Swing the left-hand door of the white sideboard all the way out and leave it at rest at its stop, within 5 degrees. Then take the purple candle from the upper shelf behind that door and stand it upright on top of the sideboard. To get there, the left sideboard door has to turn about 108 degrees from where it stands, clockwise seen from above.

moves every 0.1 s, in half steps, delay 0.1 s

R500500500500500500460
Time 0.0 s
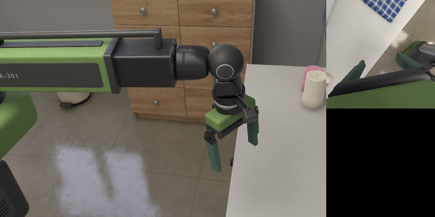C538 R526666408510600498419507442110e495599413

R502500518495496497460
R505498547488492495462
R509494581480484492500
R510490608475480489500
R510486623474476485500
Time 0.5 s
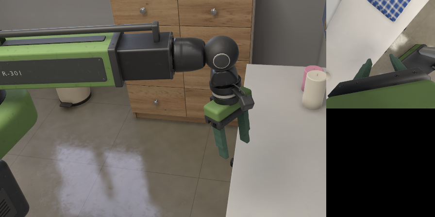C538 R527665417513599492423505437062e494599421

R506484628473474481500
R502480630475474481500
R500476630476474478500
R496472632478472478500
R492470631480472477500
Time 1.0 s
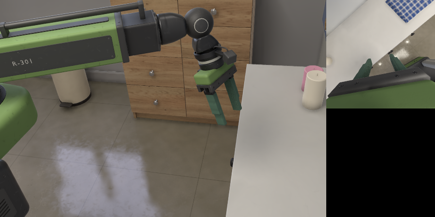C538 R528661444529593477436501423062e485599452

R488468630482470476500
R483466630484470476500
R479464629486470475500
R474462628488470475500
R474464620490472476500
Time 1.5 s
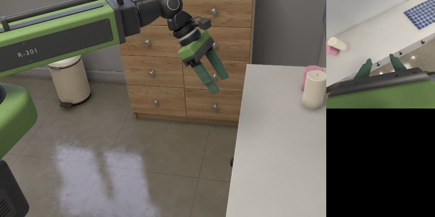C538 R524654471550583474454500411062e470599476

R474466607491476480500
R481476578495482485500
R489486545
hold
hold
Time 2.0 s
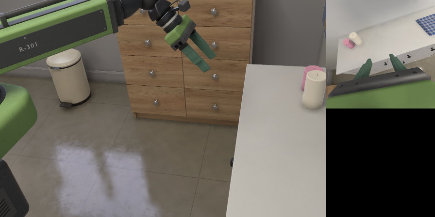C538 R519649489563574478467500406062e456599490

R500500500500500500500
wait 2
R500504500
R500512500e500512500
R500522500e500522500
R500532500e500534500
R500542500e500542500
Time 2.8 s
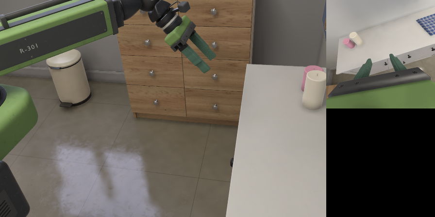C538 R519650489563574478467500406062e456600490

R500552500e502550499
R500562500e504554499
R500570500e508558498
R500568500e506558498
R500566500e504558499
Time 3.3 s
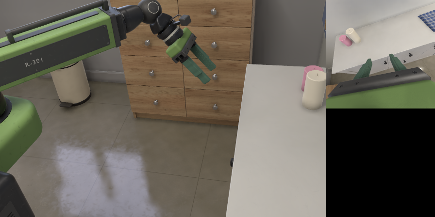C538 R519660489563575478467500406062e457611490

R500566500e502558499
R500564500e502558499
R500566500e502558499
R501566502e502558499
R501566502e502558499
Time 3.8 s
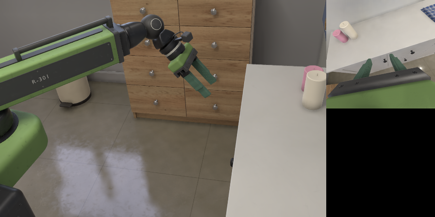C538 R519674489562576478467500406062e457623490

R500566500e502558499
R500564500e500558500
R500562500e498558501
R500562500e500558500
R500562500e500558500
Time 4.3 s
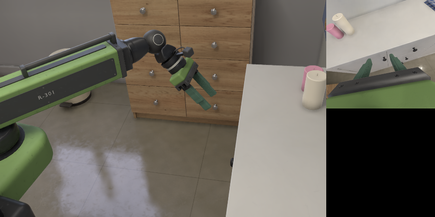C538 R519686489562576478467500406062e457636490

R500564500e500558500
R500566500e502558499
R500566500e502558499
R500564500e500558500
R500564500e500558500
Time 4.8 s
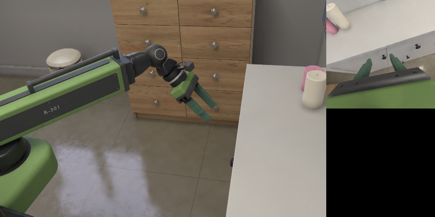C538 R519699489562576478467500406062e457648490

R501564502e500558500
R500564500e500558500
R500564500e502558499
R500564500e500558500
R500564500e500558500
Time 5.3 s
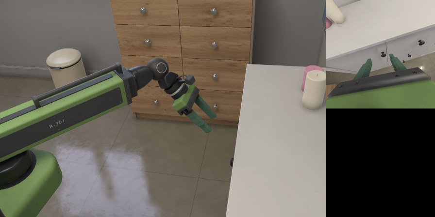C538 R519711489562576478467500406062e457661490

R500562500e500558500
R500558500e498558501
R500550500e494558502
R500542500e494546502
R500530500e496532501
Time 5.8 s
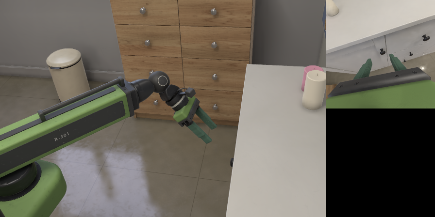C538 R519723489562575478467500406062e457673490

hold
hold
hold
hold
R500504500
R500516500e500516500
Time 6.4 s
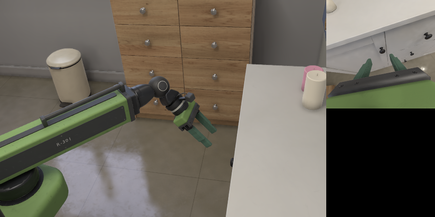C538 R519727489563574478467500406062e456677490

R500532500e500532500
R500550500e502546499
R500566500e506554498
R500570500e508558498
R500568500e506558498
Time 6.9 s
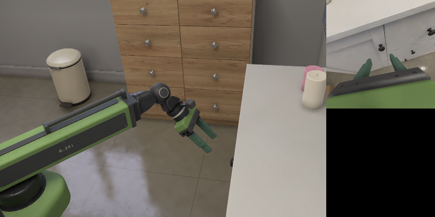C538 R519735489562575478467500406062e456684490

R501564502e502558499
R501564502e500558500
R501564502e500558500
R500560500e498558501
R500548500e492554501
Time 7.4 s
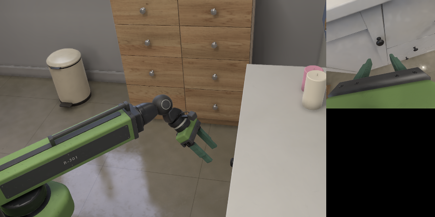C538 R520748489562576478467500406062e457696490

hold
hold
hold
hold
R520500485500494500500
R543500471500488500500
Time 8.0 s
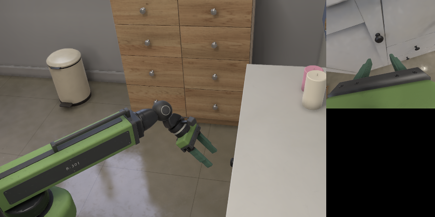C538 R520753489563574478467500406062e456703490

R565500460500484500500
R571500460500486500500
R567500468500490500500
R559500475
R548500485
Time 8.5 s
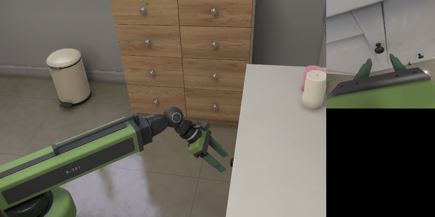C538 R531753482564575483475500403062e466703482

R539498490
R525498492
R511498496
hold
hold
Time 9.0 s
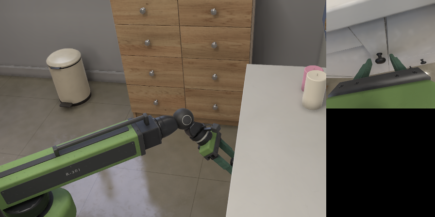C538 R539753480565575484476500403062e473703480

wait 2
R500500500500500500460
R500500500500500500460
R500500500500500500460
R500500500500500500460
hold
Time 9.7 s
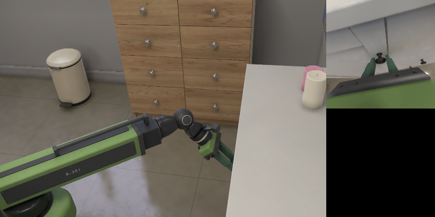C538 R539753480565575484476500403034e473703480

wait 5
R494500502
R481500506500504500500
R464500514500510500500
R445500520500516500500
R424500531500522500500
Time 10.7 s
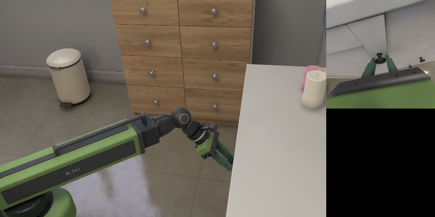C538 R535753481564574482473500404034e471703482

R403500544500528500500
R388500555500532500500
R382500565500534500500
R383500574500534500500
R387500579500534500500
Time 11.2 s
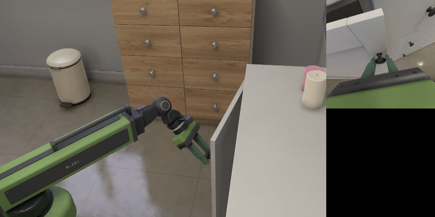C538 R514753490558574467451500413034e456703495

R389500586500534500500
R395500593500532500500
R399500598500532500500
R406500604500530500500
R411500609500528500500
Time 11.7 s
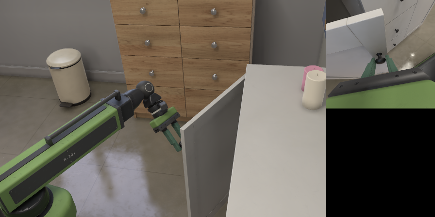C538 R491753508547574453430500429034e444703519

R417500615500526500500
R423500620500524500500
R429500624500524500500
R438500621500522500500
R448500613500518500500
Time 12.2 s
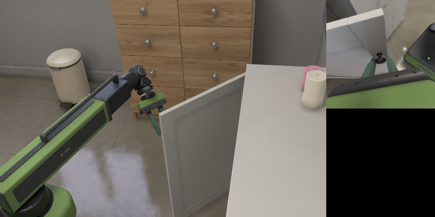C538 R476753529536574443415500447034e438703546

R463500588500510500500
R479500553
R493500523500494500500
R498500507
hold
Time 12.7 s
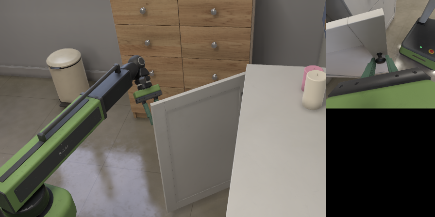C538 R468753545527574439409500460034e438703564

hold
R499500503500490500540
R499500503500490500540
R500502500500492500540
R502502499500494500534
hold
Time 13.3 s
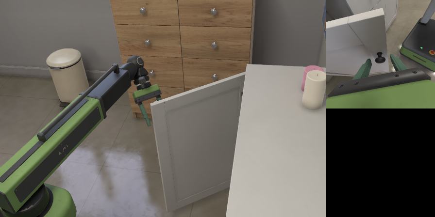C538 R468753545529574440410500457073e437703564

hold
R500500500
hold
R501500497500494500500
R503500495500484500500
R504500492500472500500
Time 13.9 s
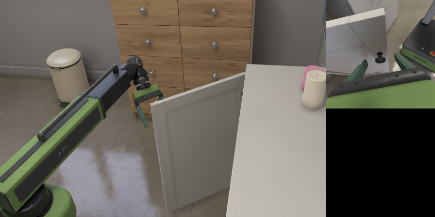C538 R468753545530574440411500455092e436703563

R507500489500462500500
R509500489500456500500
R511500490500454500500
R513500494499454498500
R516500497500454500500
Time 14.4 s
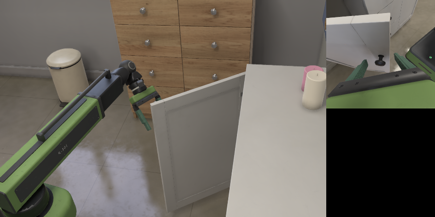C538 R470753543544575450426500433092e429703554

R516498499500452500500
R517498501500452500500
R513498506500452500500
R504500513500454500500
R490500535500454500500
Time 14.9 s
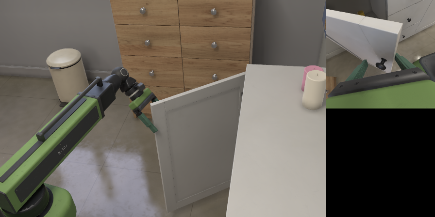C538 R473753543557574466450499414092e422703542

R475500565502456499500
R464500598500460500500
R462500622500468500500
R467500633500476500500
R471502638500482500500
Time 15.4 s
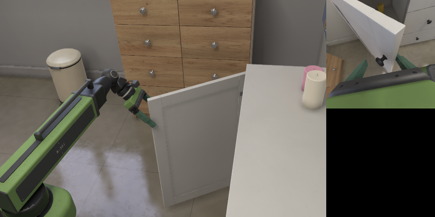C538 R467753556566574486479500402093e413703543

R471502638501486502500
R475502638501488502500
R483502636500488500500
R490502638500488500500
R496500638502488499500
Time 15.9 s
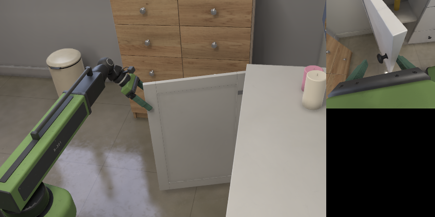C538 R461753585566574493490499401092e409703566

R503500638502488499500
R511500637502488499500
R517500635500488500500
R525500635500486500500
R532500632502486499500
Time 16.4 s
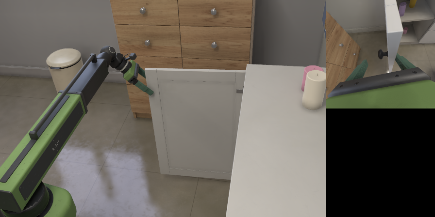C538 R461753614567574498498499400092e410703591

R536500625502488499500
R540500611502488499500
R536500591502490499500
R531500570502492499500
R524500549502494499500
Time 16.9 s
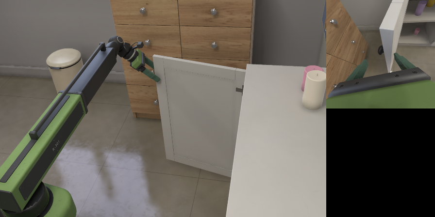C538 R468753639567574504506499400092e417703612

R517500534
R511500522
R506500511500498500500
hold
hold
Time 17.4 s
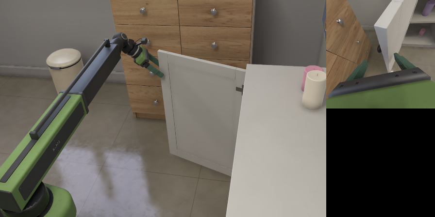C538 R472753647566575506509500400092e420703619

hold
R474500485500502500500
R450500468
R427498437500504500500
R424498413500506500500
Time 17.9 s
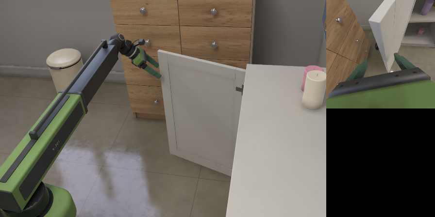C538 R467753644566575506509500400092e417703617

R424500394500508500500
R436500386500510500500
R471500383500510500500
R513500384498510501500
R558502393498510501500
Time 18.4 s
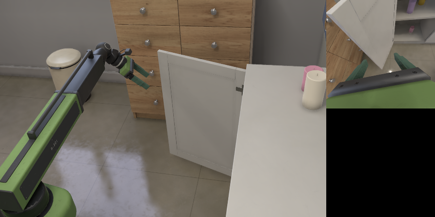C538 R455753621567574503503501400092e404703597

R584502403498510501500
R600500413500510500500
R606500417500510500500
R606500417500508500500
R606498417499508498500
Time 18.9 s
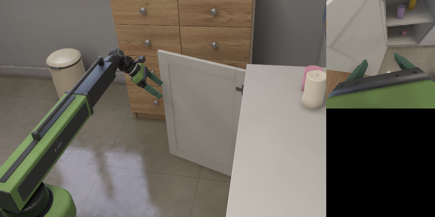C538 R474753602567575498496500400092e418703581

R606498417499508498500
R606498417499508498500
R606500417500508500500
R606500417500508500500
R606498417499508498500
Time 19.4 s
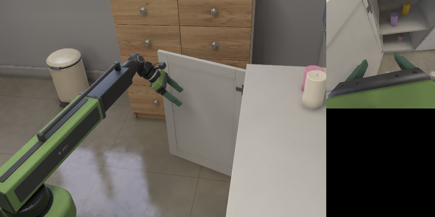C538 R496753585566575494491500400092e438703568

R608498417499508498500
R608498417499508498500
R607498415499508498500
R606498417499508498500
R606498417499508498500
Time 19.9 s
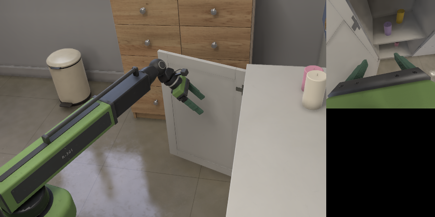C538 R519753567566574490485500401092e458703555

R606500417500508500500
R606500417500508500500
R605498416499510498500
R604498418499508498500
R596498425499508498500
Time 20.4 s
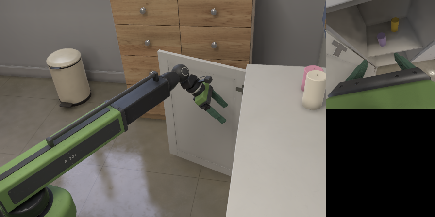C538 R542753550565575486479500402092e478703543

R582498436
R553498457499504498500
R527498479
hold
R502500499
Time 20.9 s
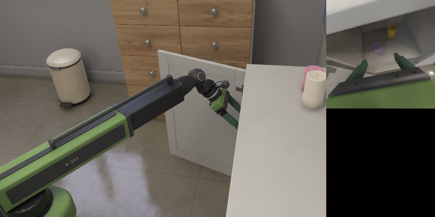C538 R555753540565574484476500403092e492703535

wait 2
R500504500
R500512500
R500524500e501524502
R500538500e501538502
R500552500e503548501
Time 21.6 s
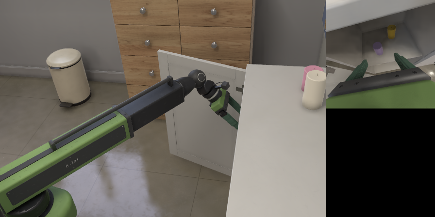C538 R555754540565574484476500403092e492705535

R500566500e506556500
R500574500e511558501
R500570500e506558500
R500568500e504558501
R500564500499500496500e503558501
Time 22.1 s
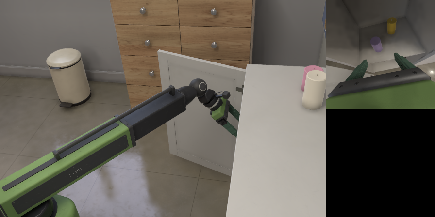C538 R555767540564575484476500403092e493716535

R500566500e503558501
R500564500e503558501
R500566500e503558501
R500566500e503558501
R501564502e501558502
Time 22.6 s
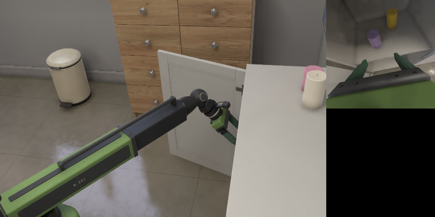C538 R555779540564575484476500403092e493729535

R501564502e501558502
R500564500e501558502
R500562500e498558501
R500554500e494558502
R500542500e492550502
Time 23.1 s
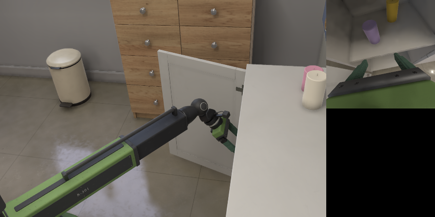C538 R555792540564575484476500403092e493741535

R500526500e494532502
hold
hold
hold
R519500500
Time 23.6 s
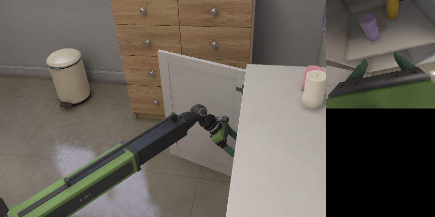C538 R555797540565574484476500403092e492748535

R540500500
R567502499
R582500499
R582500499
R571500498500500500500
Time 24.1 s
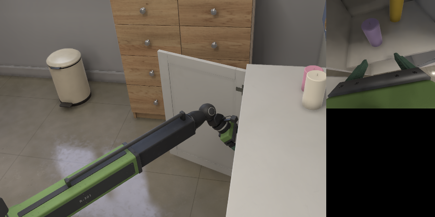C538 R566798540565574484476500403092e501748536

R544500500
R523500499
hold
hold
hold
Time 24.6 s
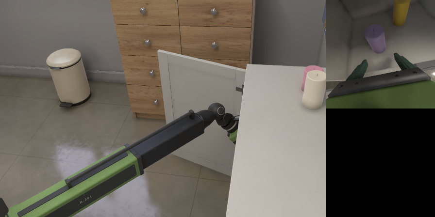C538 R573798540565574484476500403092e510748536

R527500493
R553500487
R576500482
R580498480
R572498481
R560498483
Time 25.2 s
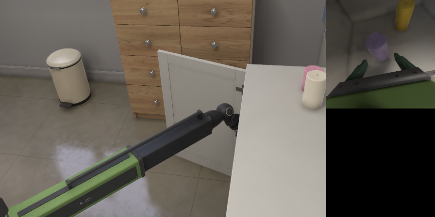C538 R584798538565575484476500403092e519748535

R549498488
R541498489
R527498493
hold
hold
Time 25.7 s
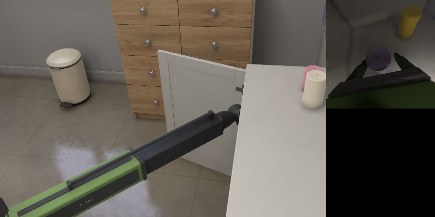C538 R594798535565574484476500403092e529748533

hold
R500500500500502500460
R500500500500502500460
R500500500500500500460
R500500500500500500460
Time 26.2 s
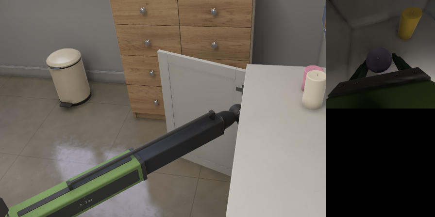C538 R595798535565574483475500403071e530748533

R500500500500500500460
R500500500500500500490
R500500500500500500490
R500500500500500500490
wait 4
R492486502498500492500
R479472507495498485500
R448466515494498481500
R417468523496498482500
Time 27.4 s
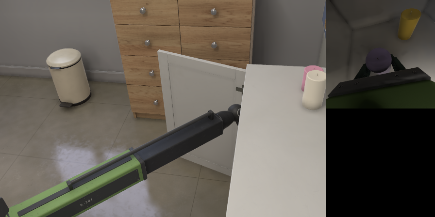C538 R594796535567572483475500403060e527748533

R393476526
R384484531498500494500
R383492529
R384496531
R382500532
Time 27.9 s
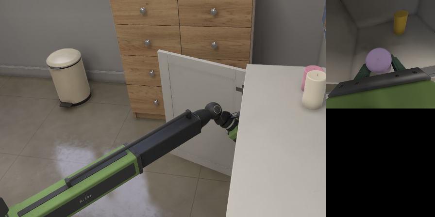C538 R573791540573566482476500403060e504747537

R383500529
R394500528500500500500
R411500523
R442500515
hold
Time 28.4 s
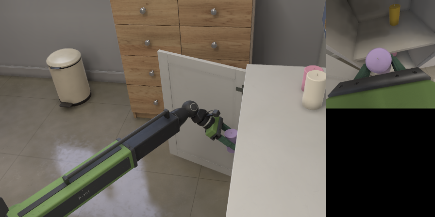C538 R550791546573566482476500403060e483747541

hold
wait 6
R498498501
R498492501
R498484501
R498476501e499480503
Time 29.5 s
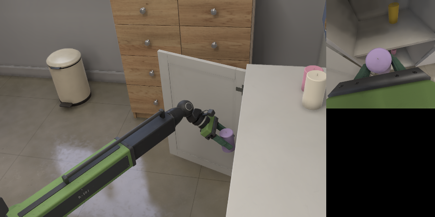C538 R547791547573566482476500403060e479747542

R500466500e499470503
R500458500e499462503
R500448500e499452503
R498440501e496446501
R498432501e494442502
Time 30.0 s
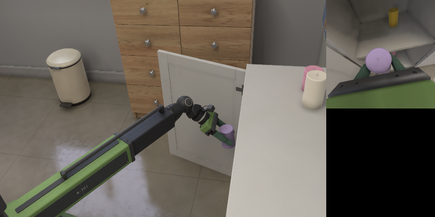C538 R547785547573566482476500403060e479740542

R498424501e490442503
R500426500e492442502
R500432500e496442501
R500434500e498442501
R500436500e498442501
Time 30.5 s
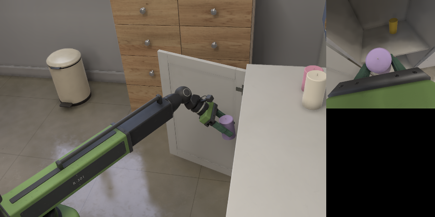C538 R547771547575564481476500403060e479728542

R498432501e496442501
R498432501e496442501
R498432501e496442501
R500434500e498442501
R499436498e500442500
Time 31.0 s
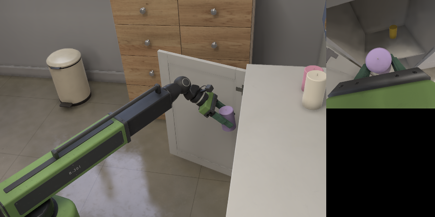C538 R547758547575564481476500403060e478715542

R499436498e500442500
R497434499e498442501
R498434501e498442501
R498432501e497442503
R500432500e499442503
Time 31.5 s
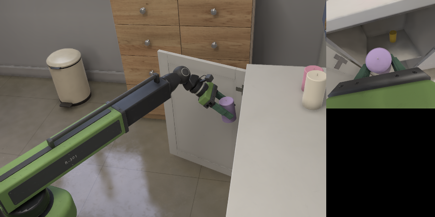C538 R546746547575564481476500403060e479703542

R500432500e498442501
R500434500e498442501
R498434501e498442501
R498436501e498442501
R498436501e498442501
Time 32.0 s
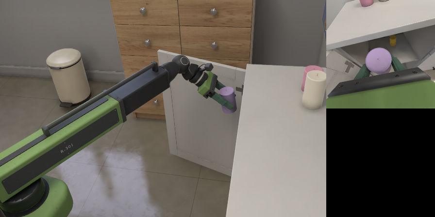C538 R547733547575564481476500403060e479690542

R500434500e498442501
R499434498e498442501
R499434498e498442501
R498434501e498442501
R498434501e498442501
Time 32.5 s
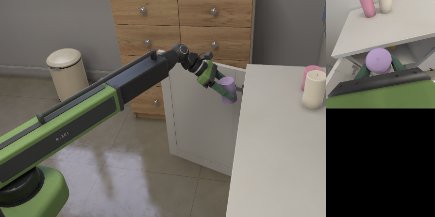C538 R547721547575564481476500403060e479678542

R498434501e499442503
R500434500e498442501
R500436500e500442500
R500442500e502442499
R497450499e504446499
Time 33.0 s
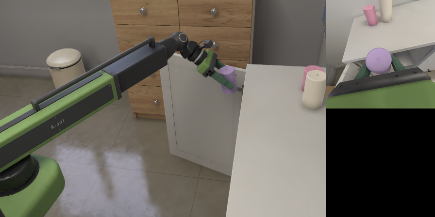C538 R547710547575564481476500403060e479665542

R497460499e502458499
R498472501e502472499
R500484500
R500492500
hold
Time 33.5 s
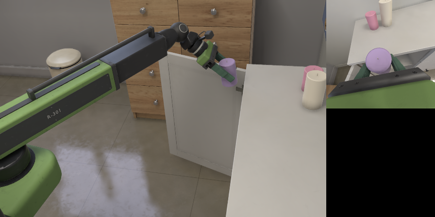C538 R547701547573566482476500403060e479657542

hold
R529498493
R564498483
R600498472
R620498467
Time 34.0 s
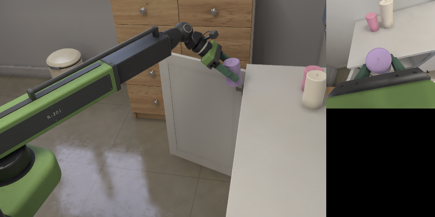C538 R553701546573566482476500403060e483657541

R627496465502502499500
R627498465
R612506468502500506500
R589516475504500511500
R555522487504500513500
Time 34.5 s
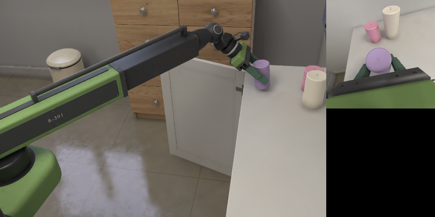C538 R576701539573566481475500403060e508657537

R525522494504500513500
R506518498504500511500
R497514499502500508500
R497508499502500506500
hold
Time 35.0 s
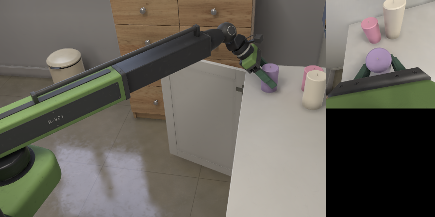C538 R583706538566573483475500403060e518656535

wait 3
R498500501
R498502501
R498504501499500503500
R498496501500500500500
R500498500
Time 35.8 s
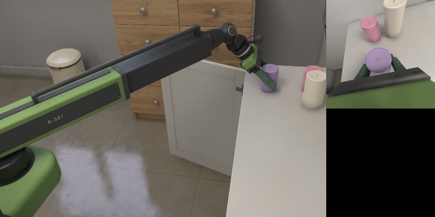C538 R583706538565574484475500403060e519656535

hold
hold
hold
hold
R498500501500500500500
hold
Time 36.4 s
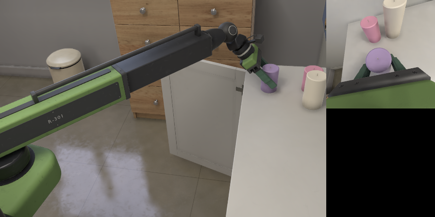C538 R583706538565575484475500403060e519656535

hold
R498500501
hold
hold
R498502501501498502500
hold
R498504501
R498504501499500503500
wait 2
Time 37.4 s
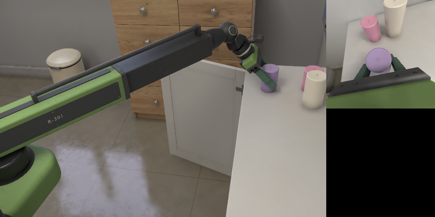C538 R583706538564575484476500403060e519656535

hold
R500498500500500500500
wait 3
R498496501
hold
hold
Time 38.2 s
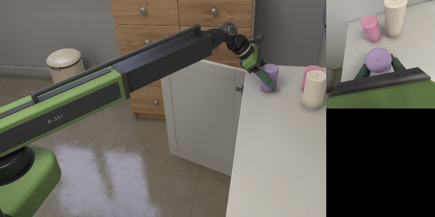C538 R583706538564575484476500403060e519656535

hold
hold
R500502500499500498540
hold
hold
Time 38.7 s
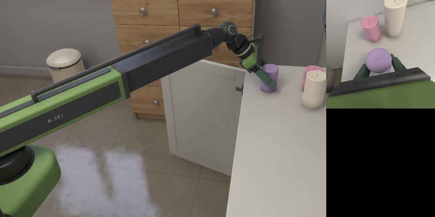C538 R583706538565575484476500403070e519655535

hold
hold
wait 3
R494500500501500502500
R469504508501500504500
R436502517501500502500
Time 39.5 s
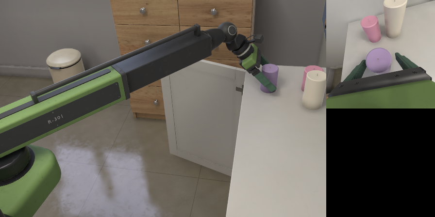C538 R583706538565575484476500403100e519656535

R401498526499502498500
R378492531498502494500
R368486534499500490500
R368482534498500488500
R378482531496500489500
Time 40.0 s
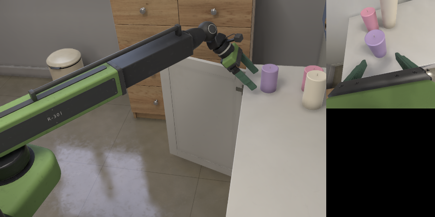C538 R563705543566574483476500403100e500656538

R395484528497500490500
R431488520498500492500
hold
hold
hold
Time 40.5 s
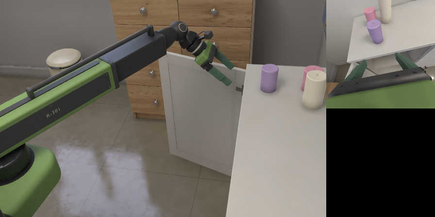C538 R544702548571569483476500403100e479656542

hold
hold
hold
hold
hold
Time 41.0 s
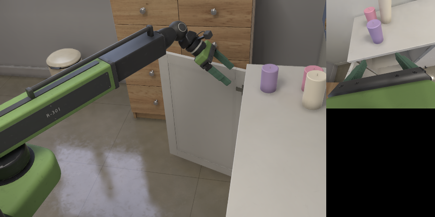C538 R544702548571569483476500403100e479656542

hold
hold
hold
hold
hold
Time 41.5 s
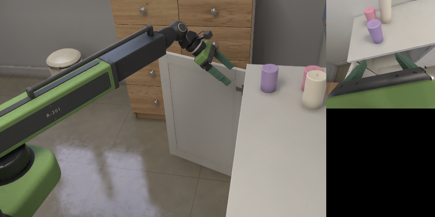C538 R544702548571569483476500403100e479656542

done
